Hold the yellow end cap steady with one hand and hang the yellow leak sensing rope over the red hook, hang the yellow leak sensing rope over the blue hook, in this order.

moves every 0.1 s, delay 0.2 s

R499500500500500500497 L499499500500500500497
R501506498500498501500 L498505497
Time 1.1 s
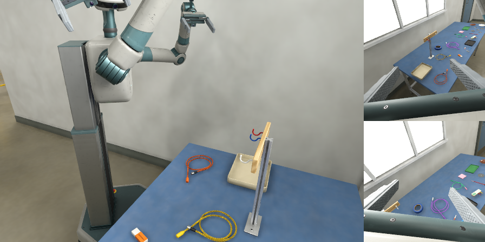C525 R454500390547540421413538468128e493466487 L524522578526540412404498471128e488570672

R506515495499495503494 L498514492501500500490
R513529491499491505500 L497528483502500500500
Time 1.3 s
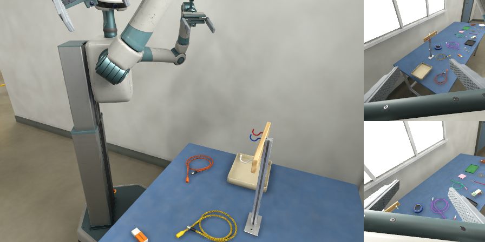C525 R454501390547540421413537467125e493466487 L524522578526540412404498471125e488570672

R521543487498486507493 L497542475503500500493
R526554484498483509500 L496554469504500501500
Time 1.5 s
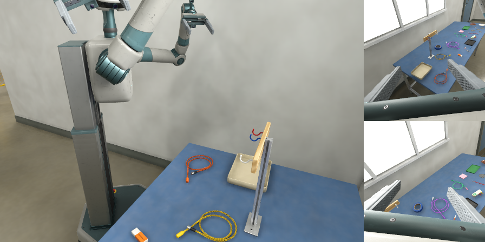C525 R456504389549541423414535463119e493465485 L524526577526540412404498471116e488573672

R528559482498481510494 L496560466504500501492
R528561483498481510500 L495562465504500501500
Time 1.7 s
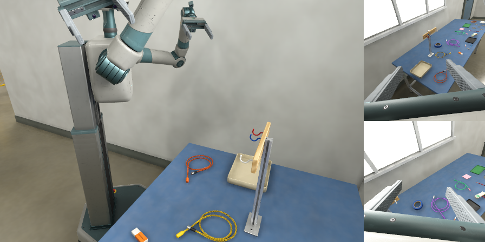C525 R460513387554542427416530455112e492466479 L523535572526542413404499471109e487578670

R528562484498481510493 L495563465504500501492
R528563485498480510500 L495563466504500501500e495541481
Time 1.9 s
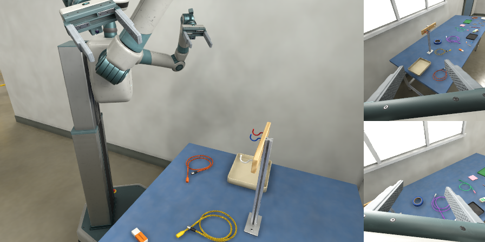C525 R465523384559545433420524445106e493467471 L523545566526545414404499470101e487584668

R527563486498480511494 L496563466504500501492e494541479
R525564487498480511500 L496562466504500501500e493541478
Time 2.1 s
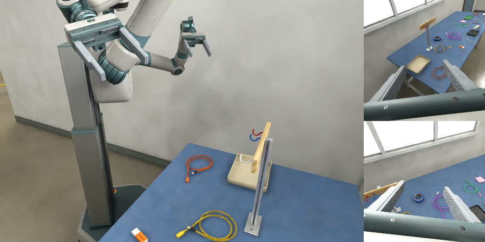C525 R470534381564548439425519437099e493469463 L522556560526547415405499470093e486591666

R523564488497480511493 L495562466504500501492
R521565490497480511500e507530454 L495563467504499501500
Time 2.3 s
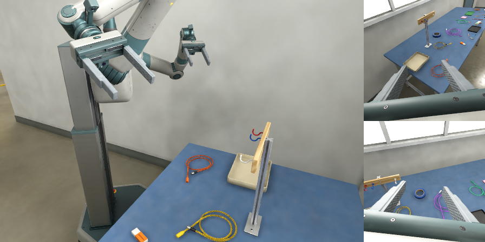C525 R475544379567551446432513428093e494473454 L522566554525549416405499470085e485598662

R520566492498480511494e507533457 L495563467504499501492
R519566493498480510500 L495563467504499501500
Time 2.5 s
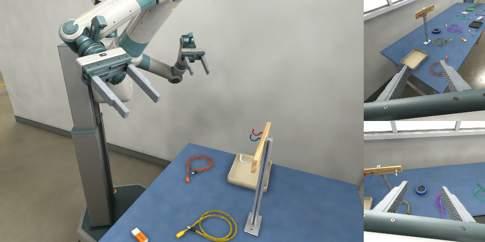C525 R479556377569555453440508420086e495478446 L522577548525551418405499470077e483604658

R517566495498479509493 L495563467504500501492
R515565496498478507500 L495563467504500501500
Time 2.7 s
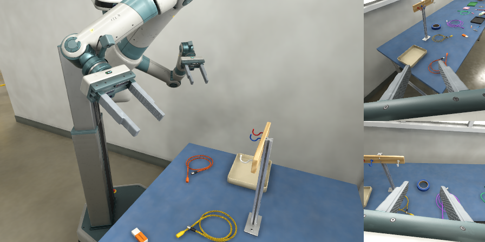C525 R482567375571559461450504414080e496484438 L521588543525553419405499470069e481611654

R514564498499478506494 L495563467504500500493
R512564500500477505500e495538460 L495562467505500500500
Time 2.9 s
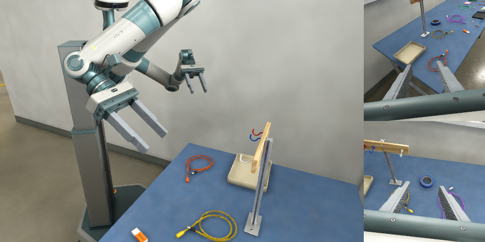C525 R486578374573562469461500408073e497490431 L521598537525555420405499470061e479617650

R510564501500477504494 L495562467505500501493
R508564503500477504500 L496561468504499501500
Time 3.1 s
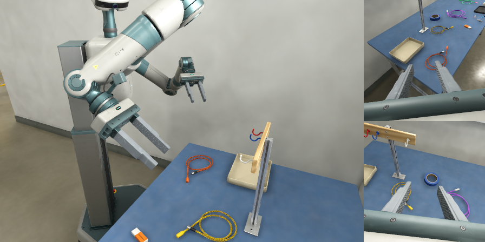C525 R488589374574564479473499404067e497497424 L520609531525557421405500470054e476622646

R507565504500477504494 L496558469503499501500
R506565505500477504500 L496549475503499500500
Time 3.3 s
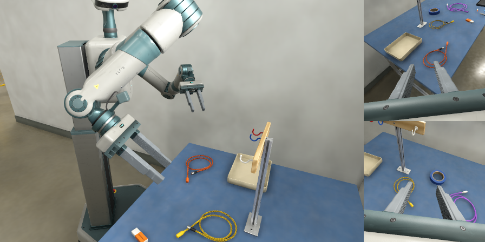C525 R490600374575565489487499401061e495503417 L520619525524559423405499470047e473627641

R504565506500476504493 L497535482
R503565506499476504500 L497521490502500500500
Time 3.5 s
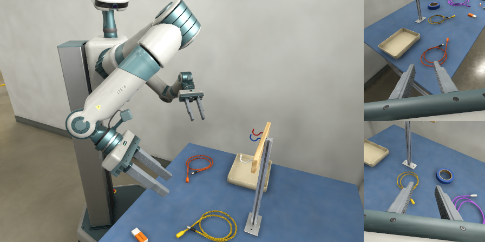C525 R491611375574567499500499400055e494511412 L519629520524560424405500469047e470631637

R501566507499477505495 L498510495501500500497
R500565507499477505500 L499503499
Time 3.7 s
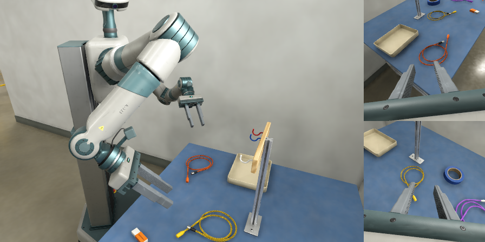C525 R492622376572569510514499401048e492518407 L519633518524561425405500469047e469633635

R500564507500478504497
R499555506500481504500
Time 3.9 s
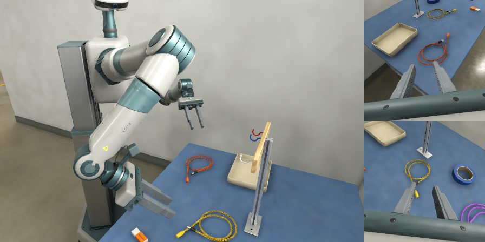C525 R492634377568570519528499404043e490525403 L519634518524562425405500469044e469633635

R499542504499486503500
R499525503499491502500
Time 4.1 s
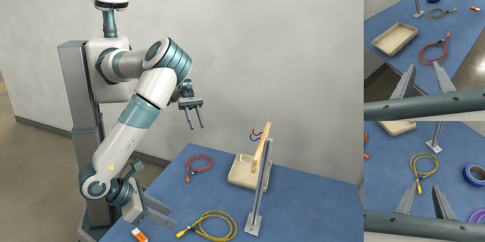C525 R492644378564572528539500408040e488532399 L519634518524562425405500469044e469633635

R499512502
hold
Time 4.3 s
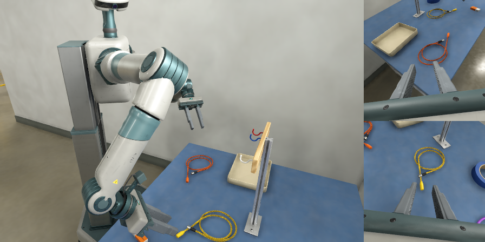C525 R492650378561572531545500411040e486535398 L519634517524562425405500469044e469633635

hold
hold
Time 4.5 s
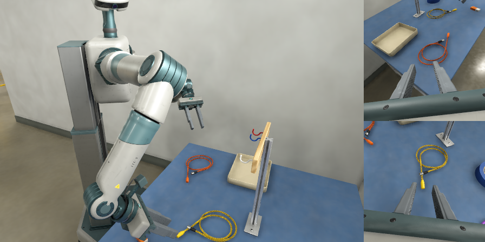C525 R492651378561573532547500412040e486536397 L519634518524562425405500469044e469633635

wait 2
R498498501 L498498501
R498497502
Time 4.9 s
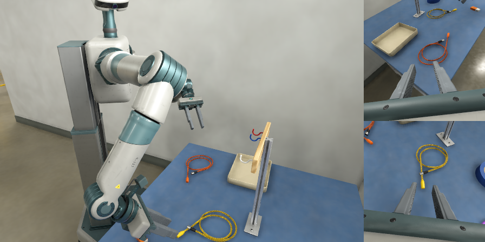C525 R492651378561573532546500411040e486536397 L519634518524562425405500469044e469633635

hold
hold
hold
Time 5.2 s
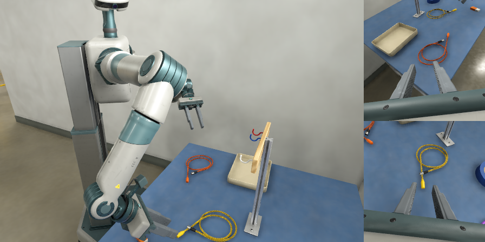C525 R492651378561573532546500411040e486535397 L519634518524562425405500469044e469633635

R500500501500500500497
R504506504499501502500
R509513507498502503500
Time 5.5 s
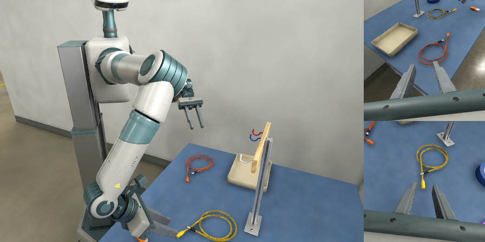C525 R492651379561573532546500411040e486535397 L519634518524562425405500469044e469633635

R514518510497503505496
R515520512497504505500
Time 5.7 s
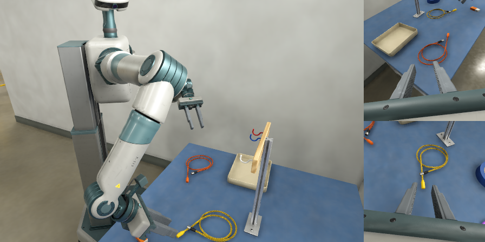C525 R493652379560574531546500411037e487535398 L519634518524562425405500469044e469633635

R514518510498503504500
R510515508
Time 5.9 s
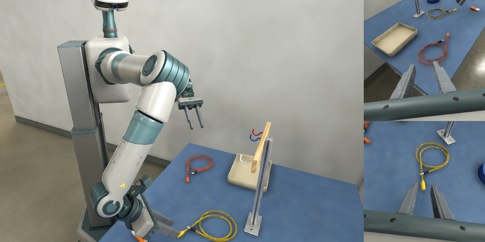C525 R496655381559576529544500410033e489536399 L519634518524562425405500469044e469633635

R508512505
R506510504
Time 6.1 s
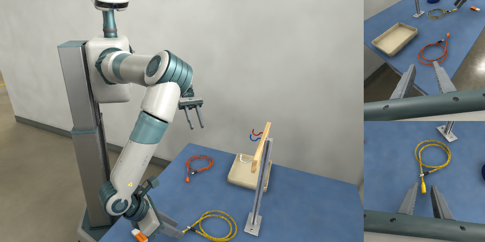C525 R498659382557577527543500410033e490536400 L519634518524562425405500469044e469633635

R504506503
hold
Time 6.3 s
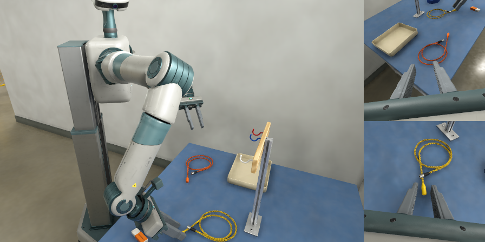C525 R500661383557578527542500409033e490537400 L519634518524562425405500469044e469633635

hold
R500499501500500500467
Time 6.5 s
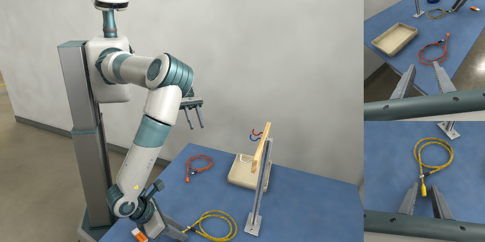C525 R500662383557578527542500409033e490537400 L519634518524562425405500469044e469633635

R500499501
hold
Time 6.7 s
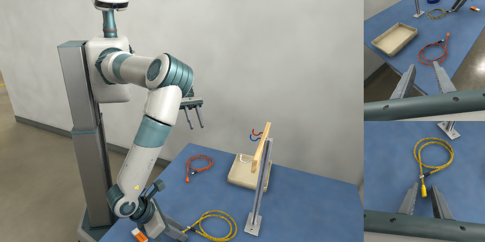C525 R500662383557578527542500409033e490537400 L519634518524562425405500469044e469633635

hold
hold
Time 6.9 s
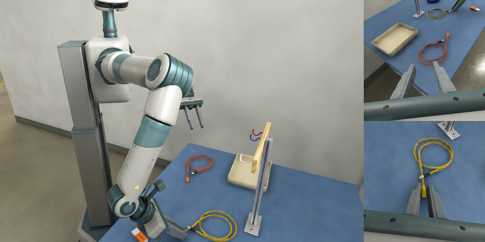C525 R501662383557578527543500410011e490537400 L519634518524562425405500469044e469633635

hold
R498497504500501501500e522512515
R496496508499502501500e544530532
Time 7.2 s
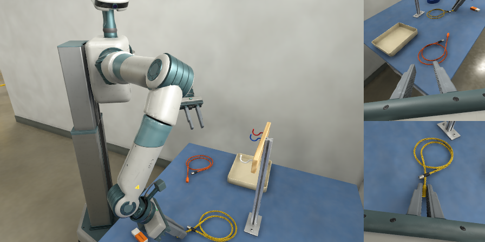C525 R501662383557578527543500409011e491537400 L519634518524562425405500469044e469633635

R495497513499502501500e548538537
R495498514499502501500e536531530
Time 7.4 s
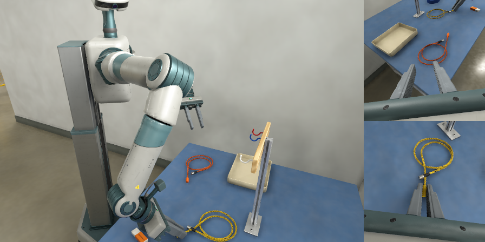C525 R500662384557578527542500409011e496540404 L519634518524562425405500469044e469633635

R494498516499503501500e524518522
R492494524499506502500e529517530 Le500499499
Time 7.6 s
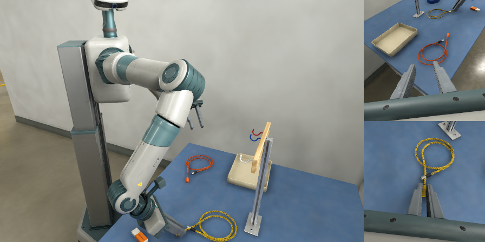C525 R500661386556579525541500409011e503547410 L519634518524562425405500469044e469634635

R489493537499509504500e536522542
R489492551499513505500e543522554
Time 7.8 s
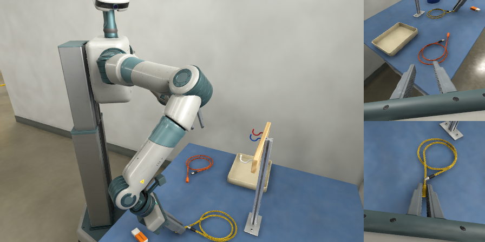C525 R499661388556579524539500408011e507549414 L519634518524562425405500469044e469633635

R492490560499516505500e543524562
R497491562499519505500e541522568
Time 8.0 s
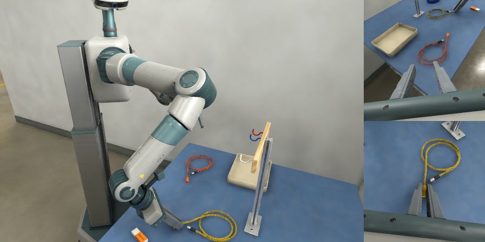C525 R497660394556581520534500406011e514553422 L518634517524562425405500469044e469634635

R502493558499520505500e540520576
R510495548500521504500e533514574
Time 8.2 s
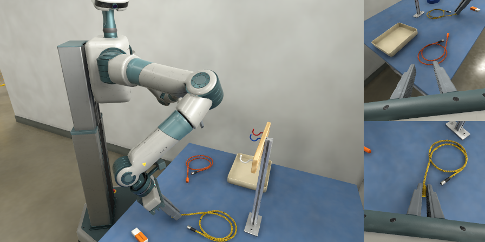C525 R496659405555583514524500403011e521556433 L519634518524562425405500469044e469633635

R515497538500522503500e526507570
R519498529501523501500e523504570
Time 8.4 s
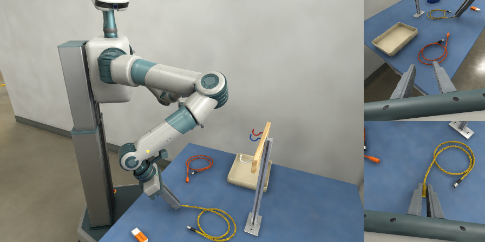C525 R497658414553584507512500401011e527559446 L519634518524562425405500469044e469633635

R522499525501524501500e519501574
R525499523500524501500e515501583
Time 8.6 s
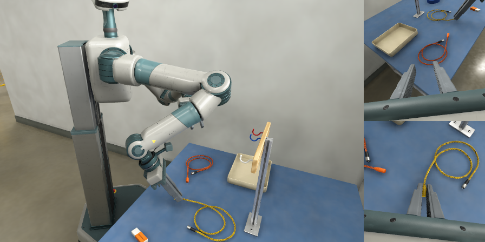C525 R499657420552585500500500400011e531560457 L519634518524562425405500469044e469633635

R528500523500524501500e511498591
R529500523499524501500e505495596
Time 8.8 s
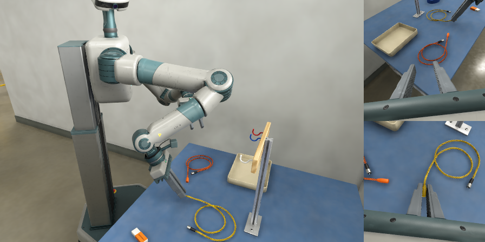C525 R503657424551586493486501401011e534560469 L519634518524562425405500469044e469633635

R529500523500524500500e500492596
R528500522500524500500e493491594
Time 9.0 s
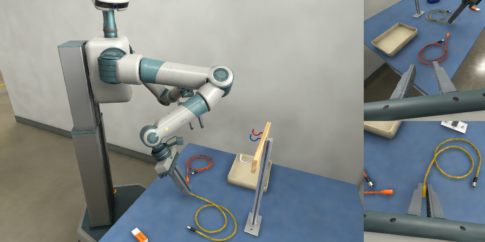C525 R508658428549586487472501404011e535560485 L519634518524562425405500469044e469633635

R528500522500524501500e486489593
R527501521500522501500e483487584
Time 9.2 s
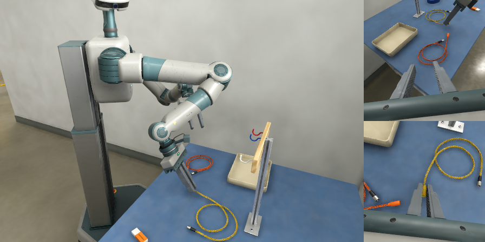C525 R513658432546586480459501409011e534559500 L519634518524562425405500469044e469634635

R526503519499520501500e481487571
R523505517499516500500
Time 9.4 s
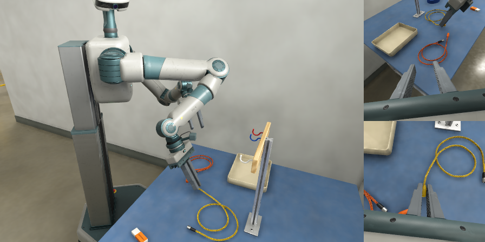C525 R518658435543587474447501415011e531557514 L519634518524562425405500469044e469634634

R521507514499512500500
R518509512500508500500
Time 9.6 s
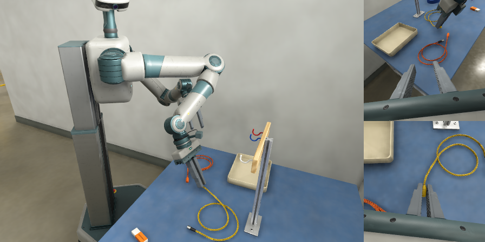C525 R522659438539587469438500422011e528555524 L519634518524562425405500469044e469634634

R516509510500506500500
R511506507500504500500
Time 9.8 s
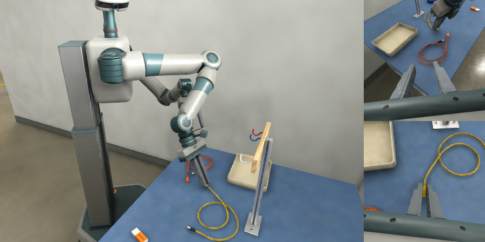C525 R526660441537587466433500426011e527553528 L519634518524562425405500469044e469634634

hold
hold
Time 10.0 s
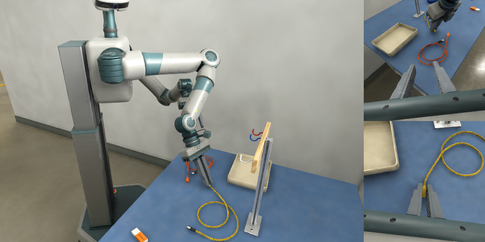C525 R528662442536587465430500428011e526552530 L519634518524562425405500469044e469634634

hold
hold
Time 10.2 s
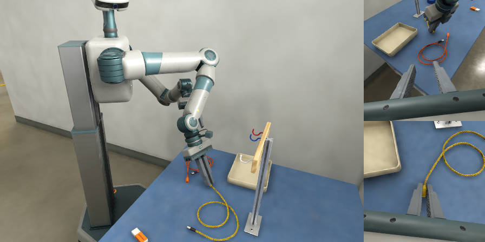C525 R529662443535586464429499429011e525552531 L519634518524562425405500469044e469634635

R500502501501500500521
hold
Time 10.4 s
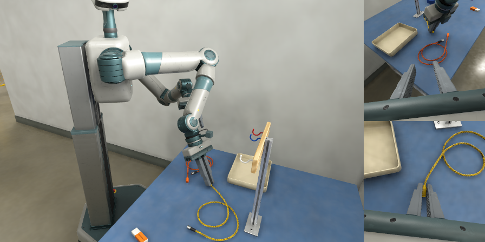C525 R529662443535586464429499429011e525552531 L519634518524562425405500469044e469634635

hold
hold
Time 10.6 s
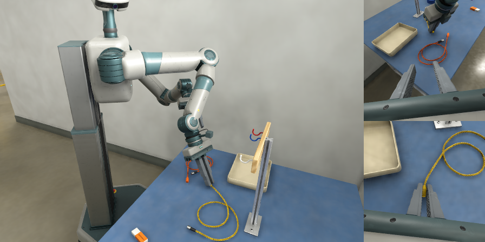C525 R529662443535587464429499430032e525552531 L519634518524562425405500469044e469634635

R499493500
R498481499e501480496
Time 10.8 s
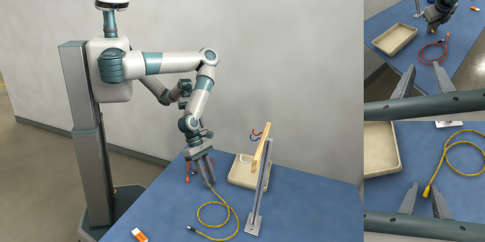C525 R529662443535587464429500430032e526552531 L519634518524562425405500469044e469634635

R494470491499498499500e503478490 L499500494
R487465477498496498500e508484479 L500503484
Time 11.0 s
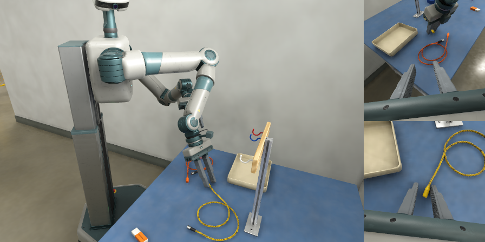C525 R529661443535587464429500429032e526550531 L519634518524562425405500469044e469633635

R478471461497495496500e514505464 L501508468
R472482449497493495500e518529449 L504512452500499500500
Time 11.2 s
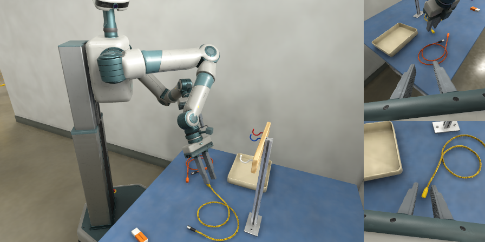C525 R528655441536586464430500428032e527546528 L519634516524562425405500469044e469634633

R469493442496492495503e516552440 L505514440500498500500
R467499439496492494500e514559431 L505515434
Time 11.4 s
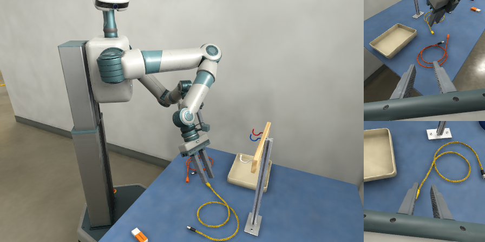C525 R524651433540584464433500426032e530549521 L520636510524562425405500469044e470635627

R467500439495492494500e507559423 L505516433500498499500
R466499439495492494500e502554419 L505516433500498499500
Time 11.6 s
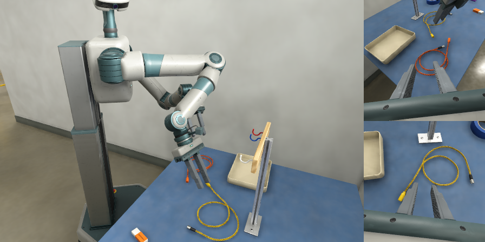C525 R519651423544583465437500423035e532559510 L521639499525562425405500468044e472636617

R471498450496493495500e497543431 L504513444e507496454
R481498469e496526456 L502507465e517487480
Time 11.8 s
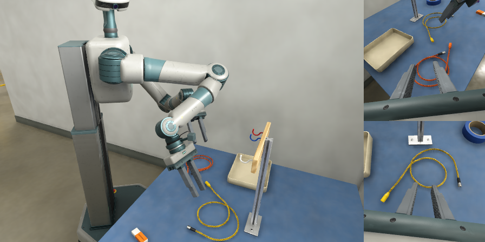C525 R514651413548580465440501420035e533568496 L522642487526562426406500467044e472637607

Re498511482 Le526478505
R498497499499499499500 Le531472518
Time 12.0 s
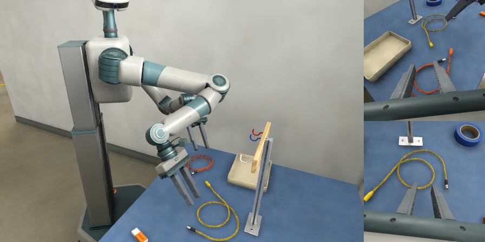C525 R510651405551579465443501418035e533574486 L523644479526562426406500467044e474635601

Le533469521
Le533467519
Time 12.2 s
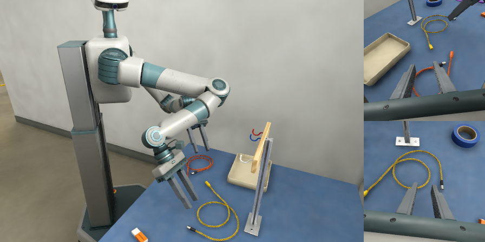C525 R509651405552578465443501418035e533575485 L523644478527562426406500466044e479631604

L498499500e532465517
Le531463514
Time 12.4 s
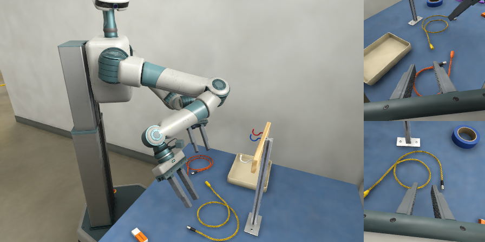C525 R509651405552578465444500417035e533575485 L523644479527561426406501466044e484626607

R498499499 L499500500e529463511
R491499487499498498500 L500504484e522473491
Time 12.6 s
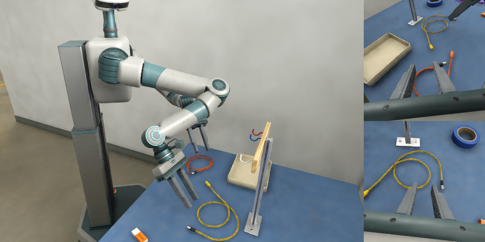C525 R509651404552578465444500417035e532575484 L523644478527561426406501466044e489620610

R482500470498496497500 L503509463500499500500e511486465
R478500462497495496500 L503513444e503496445
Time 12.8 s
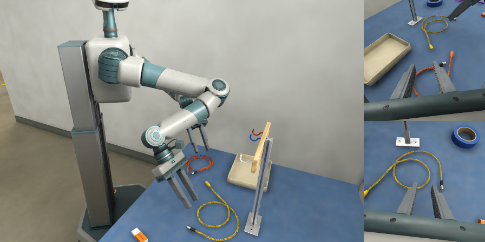C525 R509651404552578465444500417035e532576483 L523644477527561426406501466044e493615610

R480500464498495497500 L504514437500499500500e500494439
R486499478498497498500 L503512446500499500500e499494447
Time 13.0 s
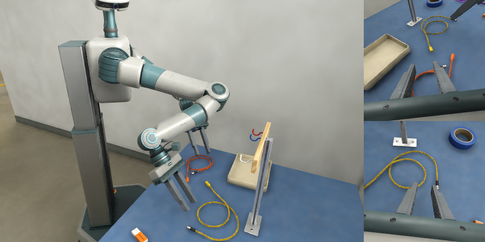C525 R506651397555576465446500416035e530580474 L524647469527561426406500466044e494614602

L503508461e498494459
L502504479
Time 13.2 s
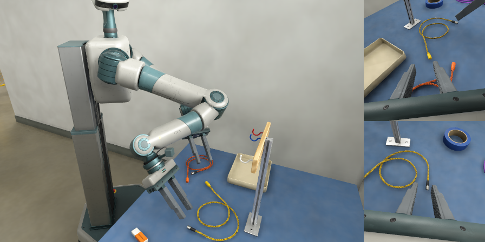C525 R503651392557575466448500414035e528583467 L525649458527562426406500465044e494613592

L501501491
R499499501
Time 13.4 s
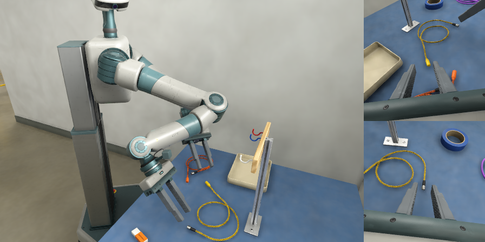C525 R502651391557575466449500414035e528584467 L526651453528562426406500465044e494612587

hold
hold
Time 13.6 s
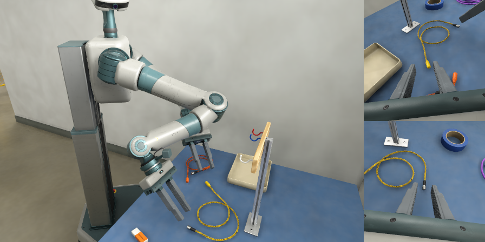C525 R502651392557575466449500414035e528584467 L526651453528562426406500465044e494612586

hold
R505505497500499499495 L499506494499499500493
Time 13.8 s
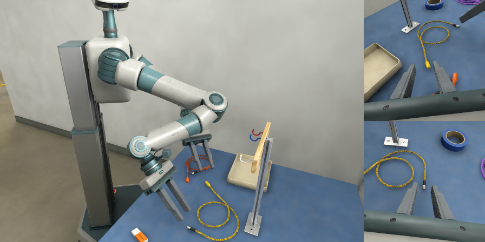C525 R502651391557575466448500414035e528584466 L526651452528562426406500465044e494612586

R510510494500498499500 L499511488498499499500
R510511493 L499511488e496501487
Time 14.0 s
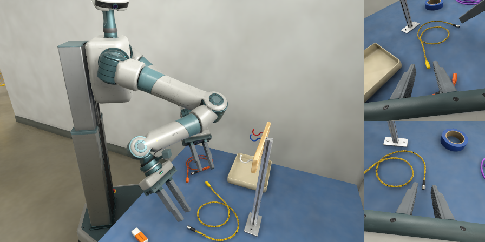C525 R503651391557575466449500414030e528584466 L526651452528561426406500465037e493612586

L499506492499499499500e505490493
Le512482498
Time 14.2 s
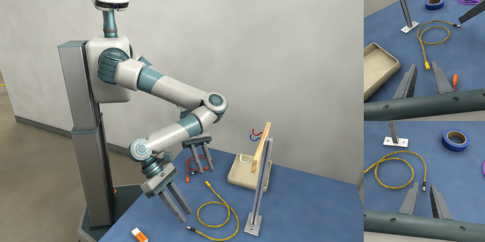C525 R505654390558574467450500413030e528585466 L526654449529560426407500464037e492614583

R502502499500499500495 L499503497499499500493
R508509495 L499509491e500495489
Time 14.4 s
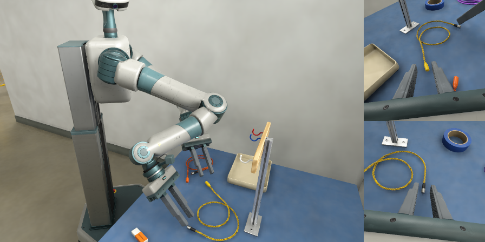C525 R505655389558574467450500413030e528585466 L526654448529560426407500463037e494611583

R512514492500498500500 L500514486499499500500e494502484
R512515492 L501515485e493502483
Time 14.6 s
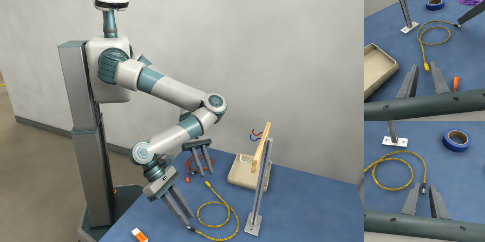C525 R506656389558574467451500413025e527586466 L526655447530560425407500463030e494610582

R510513494 L502513488e493502485
R508511496 L503510491499500499500e495501487
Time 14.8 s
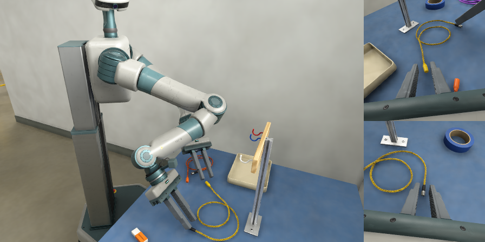C525 R509659387559574468452501412025e527587466 L526658444530559425407500463030e493611579

R506508498 L501508493
R503504499
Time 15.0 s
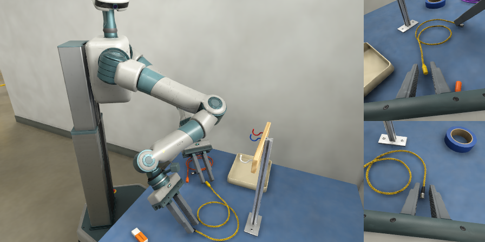C525 R511661386559574468452500412025e527587466 L527660443530559425407500462030e492611577

hold
L499500500
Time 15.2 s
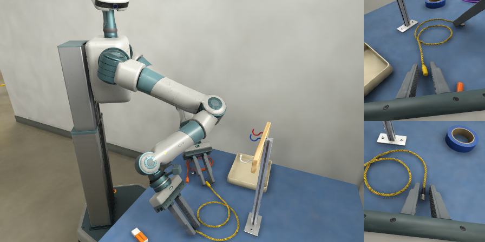C525 R511662386559574468452500412025e527588467 L527661442530558425407500463030e491611576

R500500500500500500475 L499500500500500500470
hold
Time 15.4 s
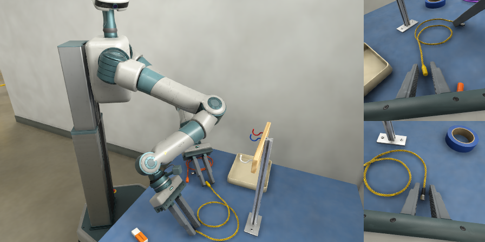C525 R511662386559574468452500412025e527588467 L527661442530558425407500463030e491611575

hold
hold
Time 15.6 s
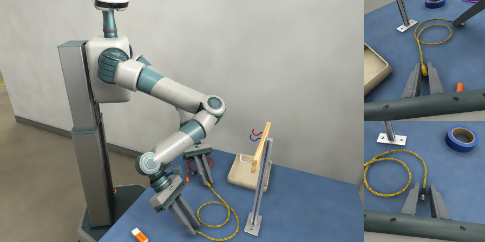C525 R511662386559574468452500413025e527588467 L527661441530558425407500463011e491611575

hold
hold
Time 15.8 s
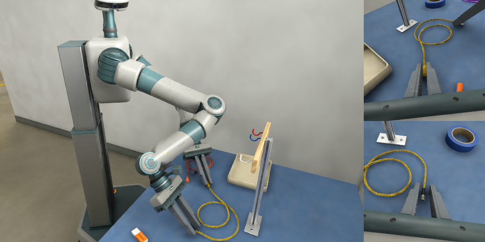C525 R511662386558574468452500413025e527588467 L527661441530558425407500463010e491611575

hold
hold
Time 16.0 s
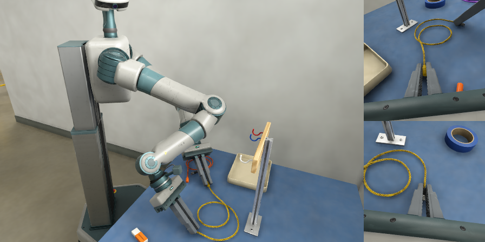C525 R511662386558574467451500413009e527588467 L527661441530558425407500463010e491611575

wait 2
R500489501
R501476501e505484499
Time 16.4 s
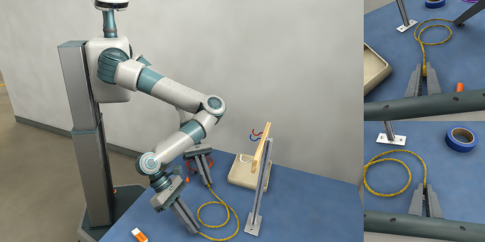C525 R511662386558574468452500413009e527588467 L527661441530558425407500463010e491611575

R501462502e508476500
R502453503499499499500e509472501
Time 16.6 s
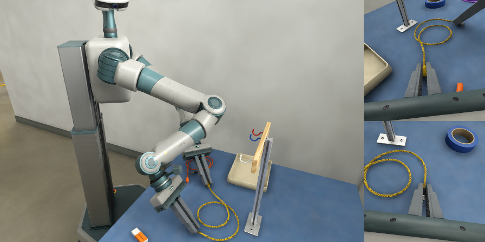C525 R512659386558574468452500413009e528586467 L527661441530558425407500463010e491611575

R505445506499497499500e510465501
R508437509499496498500e511447497 L500500501
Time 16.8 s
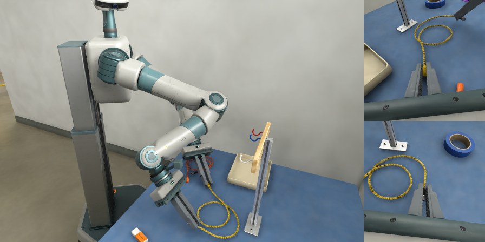C525 R512652386559574468452500412009e529581467 L527661441530558425407500463010e491611575

R510432511500495498500e511428493
R510429512500495497500e508422493
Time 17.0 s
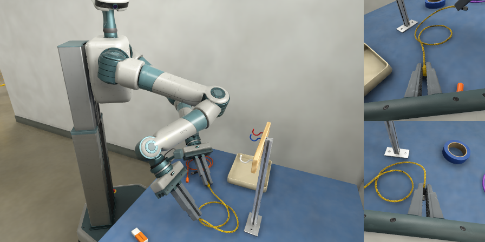C525 R513643387560574469454500411009e531574467 L527661441530558425407500463010e491611575

R510429512500494498500e505419498 Le500499499
R509430512500494498500e502422504
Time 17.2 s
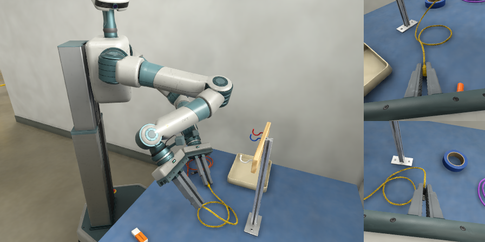C525 R515631389562573470456500410009e533561466 L527661441530558425407500463010e491611575

R510429512499495498500e497430509
R509430512499495498500e497441516
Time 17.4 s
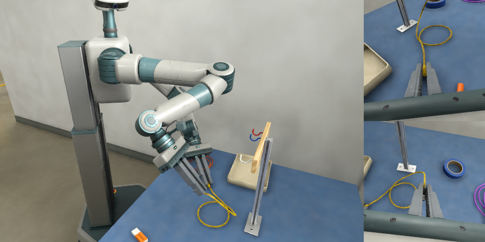C525 R517619391563572472459500409009e533548466 L527661441530558425407500463010e491611575

R510429513499495498500e492436519
R510429513500495498500e488431521
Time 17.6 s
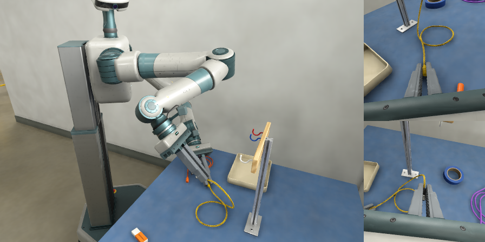C525 R519608393565572473462500408009e533537468 L527661441530558425407500463010e491611575

R510429513500495497500e486434523
R509429512499495498500e485445525
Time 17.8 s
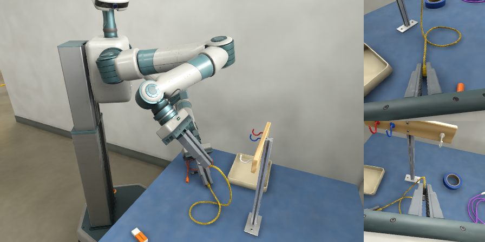C525 R521596395566571475465500407009e531526471 L527661441530558424407500463010e491611575

R510429512499494498500e486453527
R511429512499494498500e485458528
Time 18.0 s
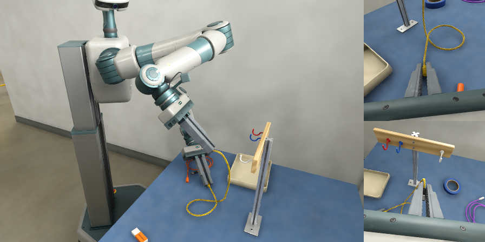C525 R522585397568570477467501406009e529515475 L527661441530558424407500463010e491611575

R510429513499495497500e483460527
R510430513499495497500
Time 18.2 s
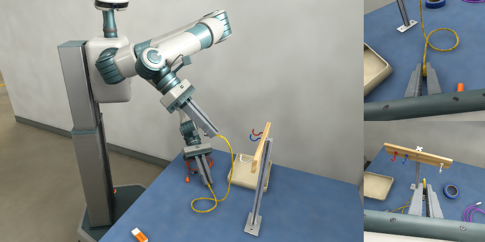C525 R524573399569569479470500404009e526508480 L527661441530558425407500463010e491611575

R510429513499495497500e475455528
R510430513500495498500e469450528
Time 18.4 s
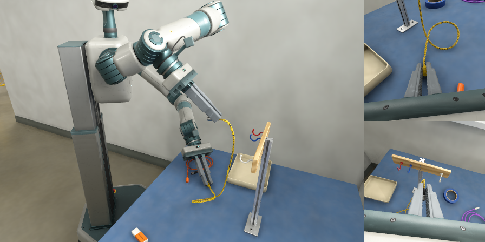C525 R526561401571568481473500404009e523501485 L527661441530558424407500463010e491611575

R509429513500495498500e468453526
R509428512499495498500e472463523
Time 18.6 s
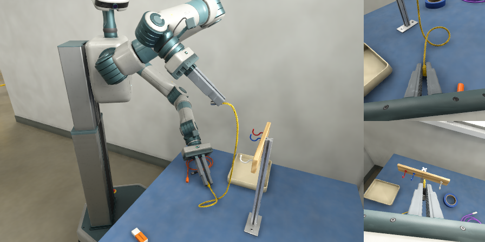C525 R528550403572567483476501403009e518493489 L527661441530558424407500463010e491611575

R509429512499495498500
R511432514499495497500
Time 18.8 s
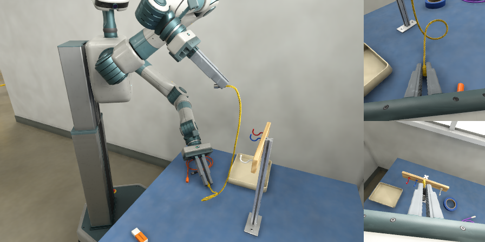C525 R530538405573567485479501402009e513486493 L527661441530558425407500463010e491611575

R514445519499493497500
R518466524499492498500
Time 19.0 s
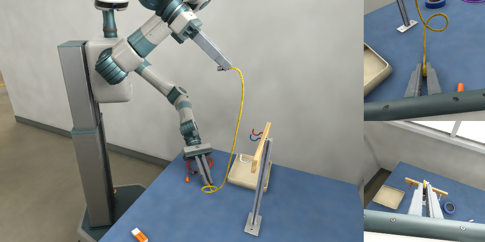C525 R531527407574566486482501402009e509481496 L527661441530558424407500463010e491611575

R520500526499492499500
R520531527500492500500
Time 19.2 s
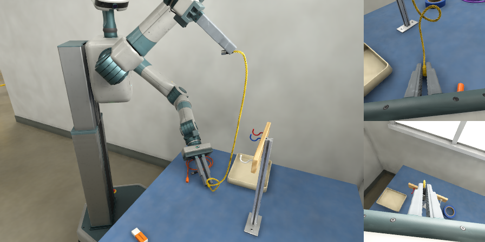C525 R534519410575565489486500401009e507479499 L527661441530558425407500463010e491611575

R519553526500493500500
R518562526500493500500
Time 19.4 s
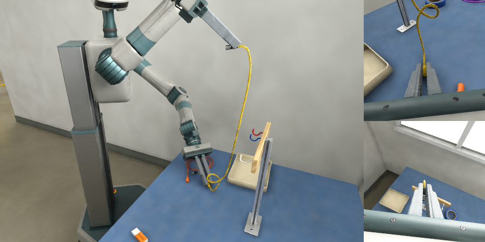C525 R538523415576565492490500400009e508481502 L527661441530558425407500463010e491611575

R517563526500493501500e522533511
R517563526500493501500e521534511
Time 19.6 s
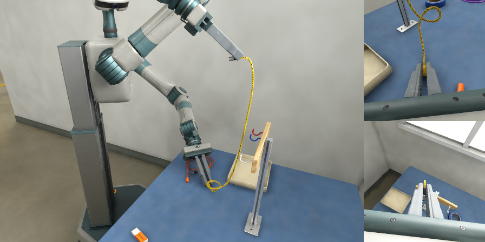C525 R541533419576565496494500400009e512486504 L527661441530558425407500463010e491611575

R516563526500494502500e521536510
R516563525500494501500e521538510
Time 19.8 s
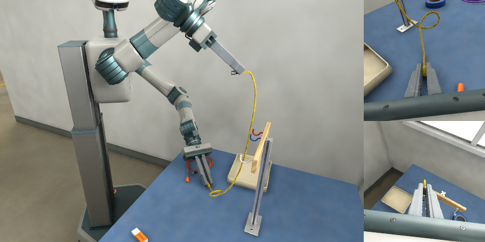C525 R545544423576565499498500400009e515492506 L527661441530558425407500463010e491611575

R516561525500494501500
R516558524500494501500
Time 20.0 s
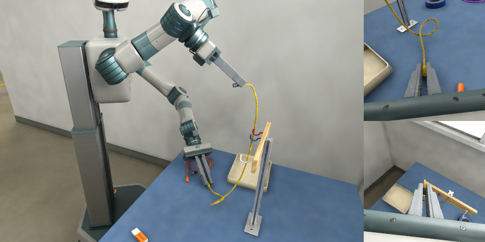C525 R548554427575566501502500400009e518498508 L527661441530558425407500463010e491611575

R512547520500495501500
R509534515
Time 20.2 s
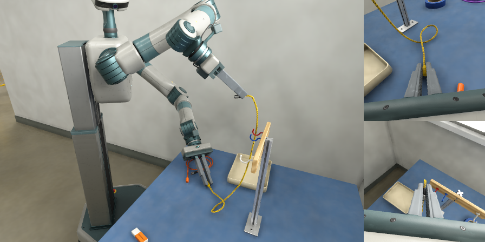C525 R551565431575566504505500400009e522504509 L527661441530558425407500463010e491611575

R504519508500498500500
hold
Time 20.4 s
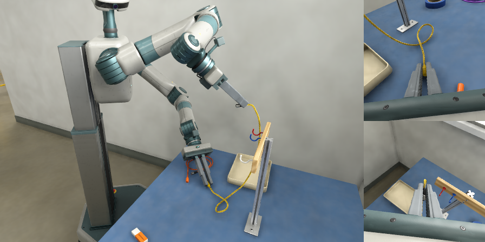C525 R553572434574567505508500400009e524509511 L527661441530558425407500463010e491611575

hold
hold
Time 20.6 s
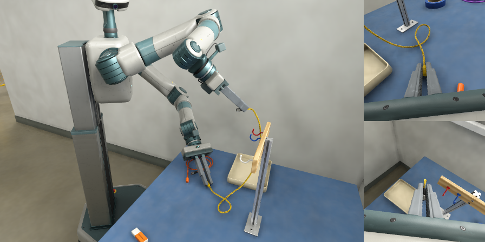C525 R553574435574567506508500400009e524511511 L527661441530558425407500463010e491611575

hold
hold
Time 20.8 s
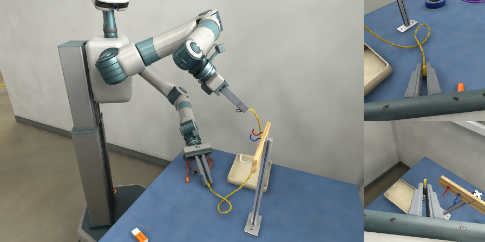C525 R553574435574567506509500400009e524511511 L527661441530558425407500463010e491611575

hold
R498500490
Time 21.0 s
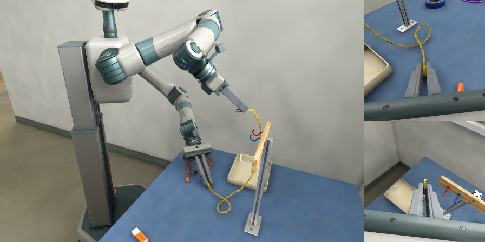C525 R553574435574567506509500400009e524511511 L527661441530558425407500463010e491611575

R497502478e504497474
R495503467501500500500e501485459
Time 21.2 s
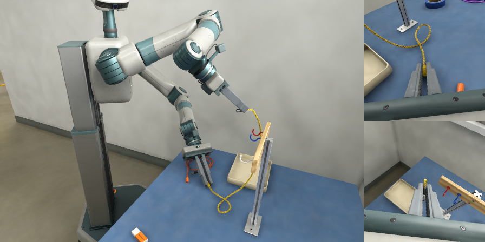C525 R553574434574567506509500400009e525511510 L527661441530558424407500463010e491611575

R493502462e499480454
R490501461e499485454
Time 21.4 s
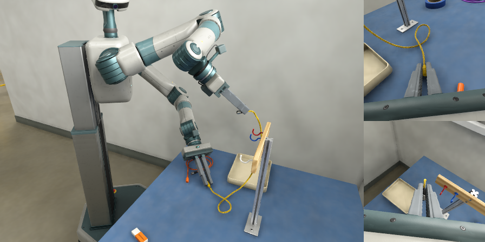C525 R553575429574567506509500400009e525509504 L527661442530558424407500463010e491611575

R488501462499499500500e501495455
R489502464499496500500e499495452
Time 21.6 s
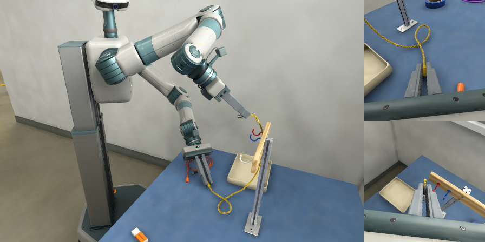C525 R552575422574567507509501400009e525506495 L527661442530558425407500463010e491611575

R490503465499493500500e493487447
R491503466500491500500e490488444
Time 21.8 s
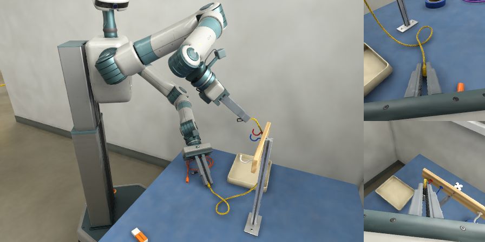C525 R550576416574567508510500401009e525505488 L527661442530558425407500463010e491611575

R490504466500490500500e490493445
R490505467500490500500e488496446
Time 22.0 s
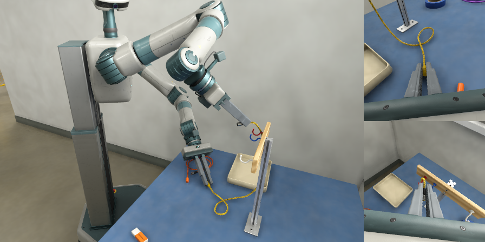C525 R549576410574567512515500401009e523502478 L527661442530558425407500463010e491611575

R490507469499490500500e485494447
R491511474499493500500e488498456
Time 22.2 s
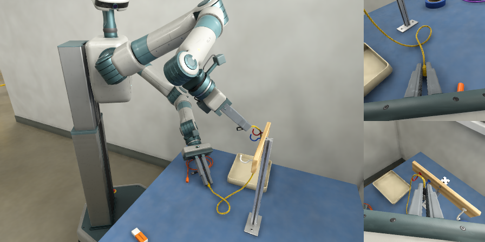C525 R547578404572567516521501402009e522501469 L527661442530558425407500463010e491611576

R490515480499496500500
R490519488
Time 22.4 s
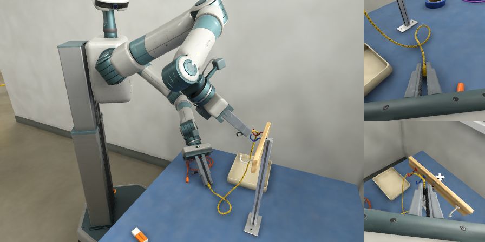C525 R546579399572567520527500404009e519500461 L527661442530558425407500463010e491611576

R491521492
R492521495500500500500
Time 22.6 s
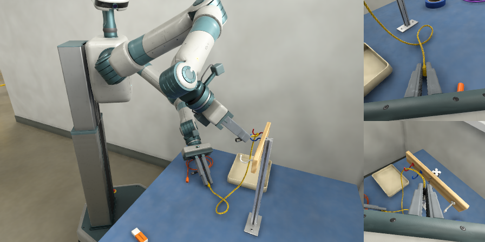C525 R545582397571567521528500404009e519501457 L527661442530558425407500463010e491611576

R491520495
R493514497
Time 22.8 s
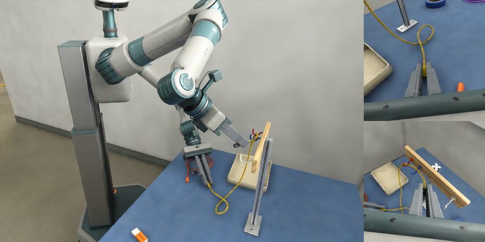C525 R544586395571567521528500404009e519504454 L527661442530558425407500463010e491611576

hold
hold
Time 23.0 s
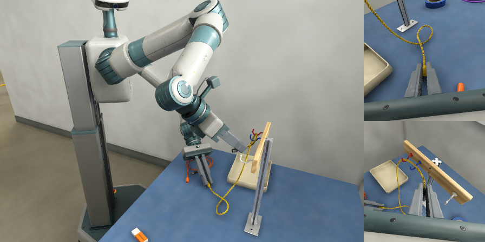C525 R542589395571567521528500404009e519506452 L527661442530558425407500463010e491611576

hold
hold
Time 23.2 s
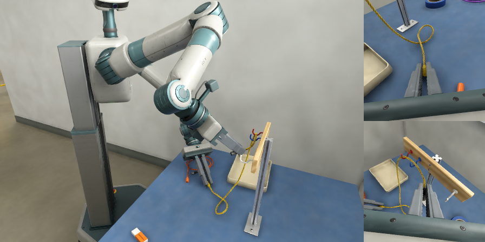C525 R542590394571567521528500404009e519506452 L527661442530558425407500463010e491611576

R499499501500500500514
hold
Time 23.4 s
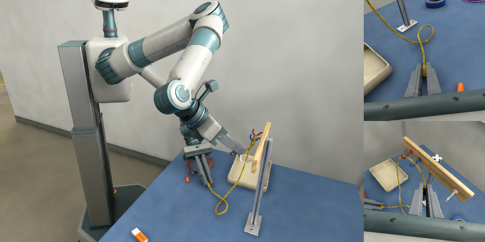C525 R542590395571567521528500404009e519506452 L527661442530558425407500463010e491611576

hold
R499498501
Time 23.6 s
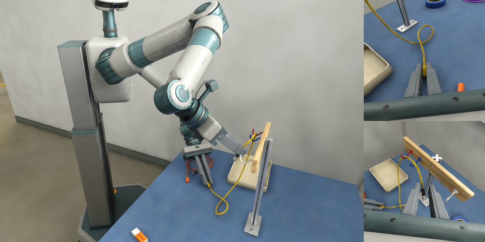C525 R542590395571567521528500404023e519506452 L527661442530558425407500463010e491611576

R495495500
R489489498
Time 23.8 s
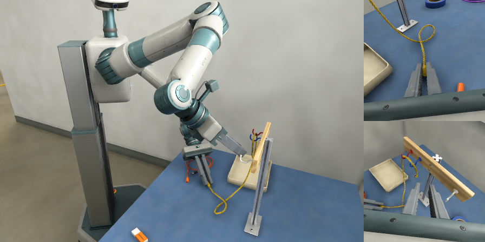C525 R542590395571567521528500404023e519506452 L527661442530558425407500463010e491611576

R479480495500500500504e489487491
R469471492e477470486
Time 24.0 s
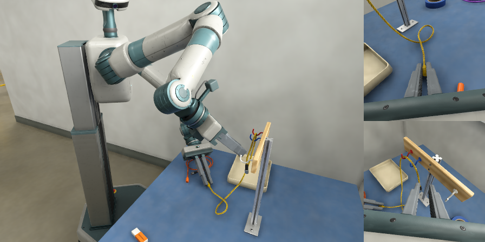C525 R541589394571567521528500404023e519505452 L527661442530558425407500463010e491611576

R463465490500500500503e471465483
R460462489e470465484
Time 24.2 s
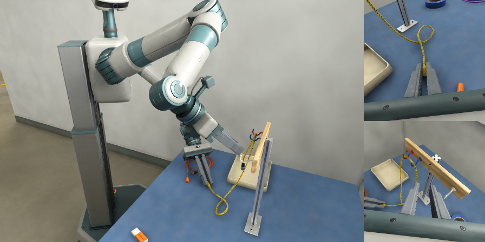C525 R537585393571567521528500404027e516502450 L527661442530558425407500463010e491611576

R463466491e473471486
R471473493500499500500
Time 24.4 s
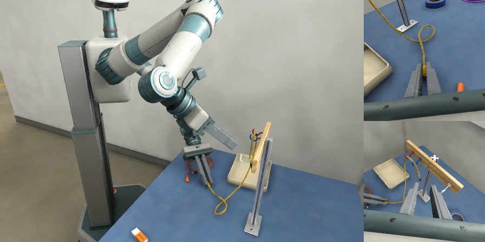C525 R530579391571567521528500404030e511495447 L527661442530558425407500463010e491611576

R480482496
R489490498
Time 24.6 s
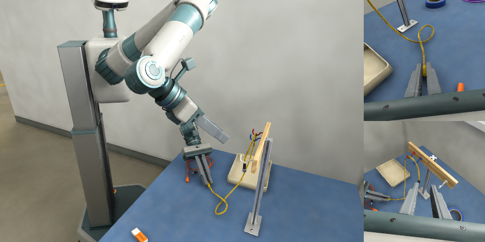C525 R525574389571567521528500404030e507490445 L527661442530558425407500463010e491611576

hold
hold
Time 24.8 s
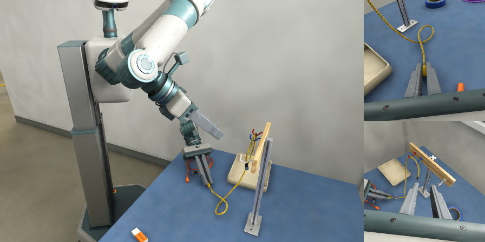C525 R523572389571567521529500404030e505489444 L527661442530558425407500463010e491611576

hold
hold
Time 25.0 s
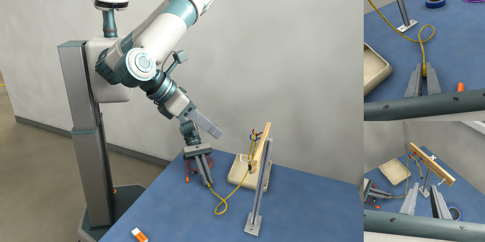C525 R523572389571567521529500404030e505489444 L527661442530558425407500463010e491611576

hold
hold
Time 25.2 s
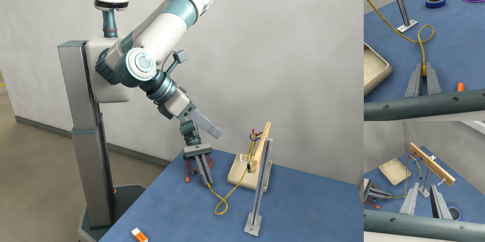C525 R523572389571567521529500404030e505489444 L527661442530558425407500463010e491611576

hold
hold
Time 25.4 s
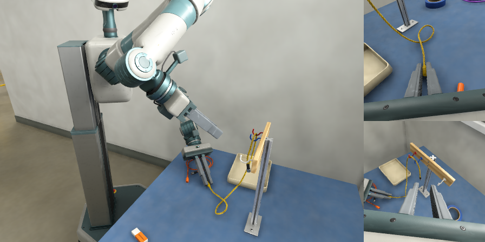C525 R523572389571567521529500404030e505489444 L527661442530558425407500463010e491611576

hold
hold
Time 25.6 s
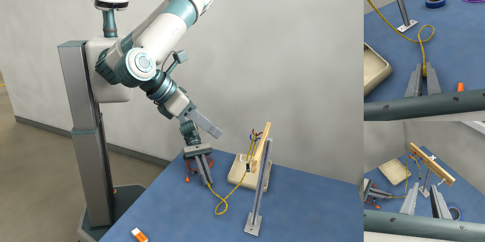C525 R523572389571567521529500404030e505489444 L527661442530558425407500463010e491611576

hold
L499500500500500500519
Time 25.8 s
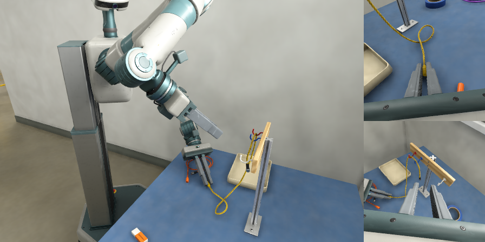C525 R523572389571567521529500404030e505489444 L527661442530558425407500463010e491611576

hold
hold
hold
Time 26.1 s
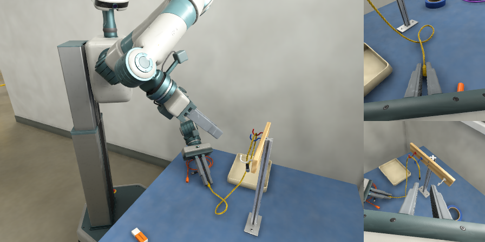C525 R523572389571567521529500404030e505489444 L527661442530558425407500463010e491611576

hold
hold
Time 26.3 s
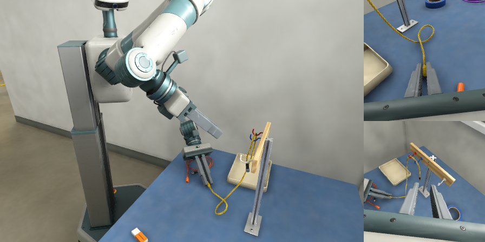C525 R523572389571567521529500404030e505489444 L527661442530558425407500463029e491611576

L498498502
L495491509
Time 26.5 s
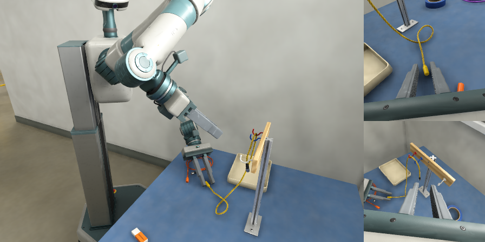C525 R523572389571567521529500404030e505489444 L527661442530558425407500463029e491611576

L492482517
L489471527
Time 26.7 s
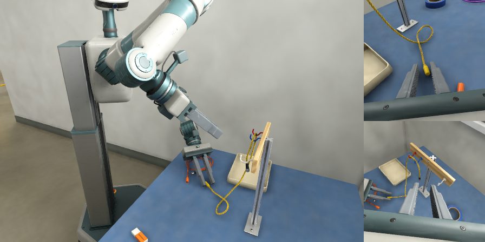C525 R523572388571567522529500404030e505489444 L527661442530558425407500463029e491611576

L486464533500500500500
L485461536e514492536
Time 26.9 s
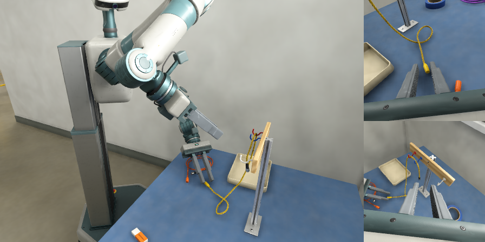C525 R523572388571567522529500404030e505489444 L525657446530559425407500463029e493612581

L485462535e514489534
L487468529
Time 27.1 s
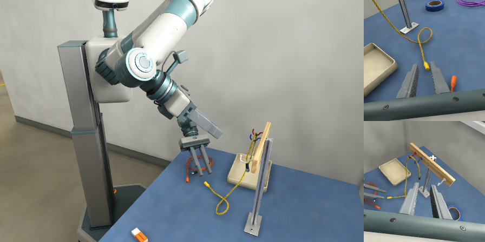C525 R523572389571567522529500404030e505489444 L523651452531558425407500462029e495611587

L491476522
L494486513
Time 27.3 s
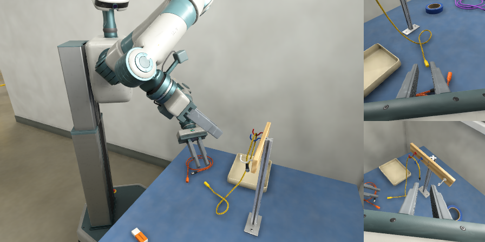C525 R523572389571567522529500404030e505489444 L521645457531559425407500462029e497609593

hold
hold
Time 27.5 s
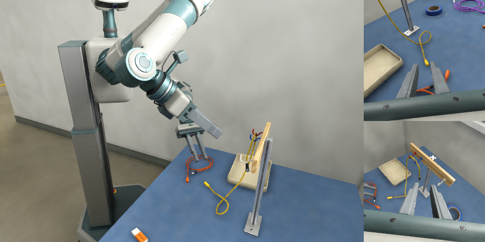C525 R523572389571567522529500404030e505489444 L520643460531559425407500462029e497608595

hold
hold
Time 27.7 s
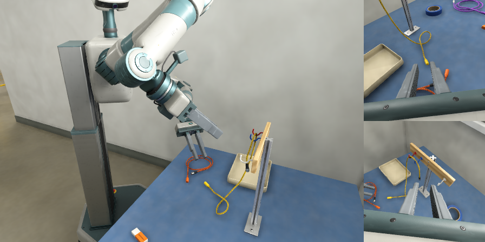C525 R523572389571567522529500404030e505489444 L520642460530559425407500462029e498608596

hold
hold
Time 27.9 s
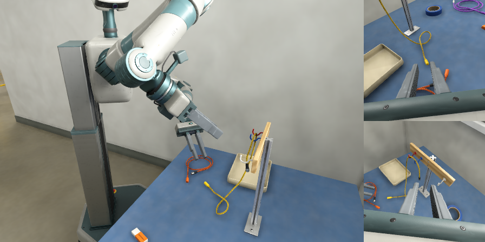C525 R523572389571567521529500404030e505489444 L520642460530559425407500463029e498608596

hold
hold
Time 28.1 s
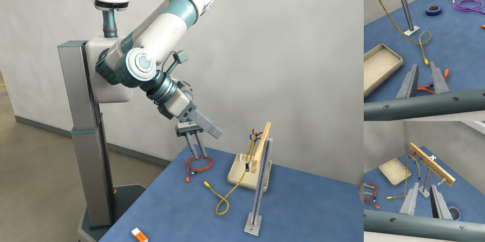C525 R523572389571567521529500404030e505489444 L520642460530559425407500463029e498608596

hold
hold
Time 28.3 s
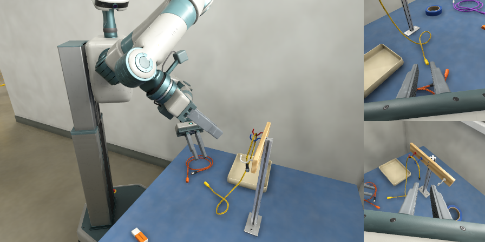C525 R523572389571567521529500404030e505489444 L520642460530559425407500463029e498608596

done
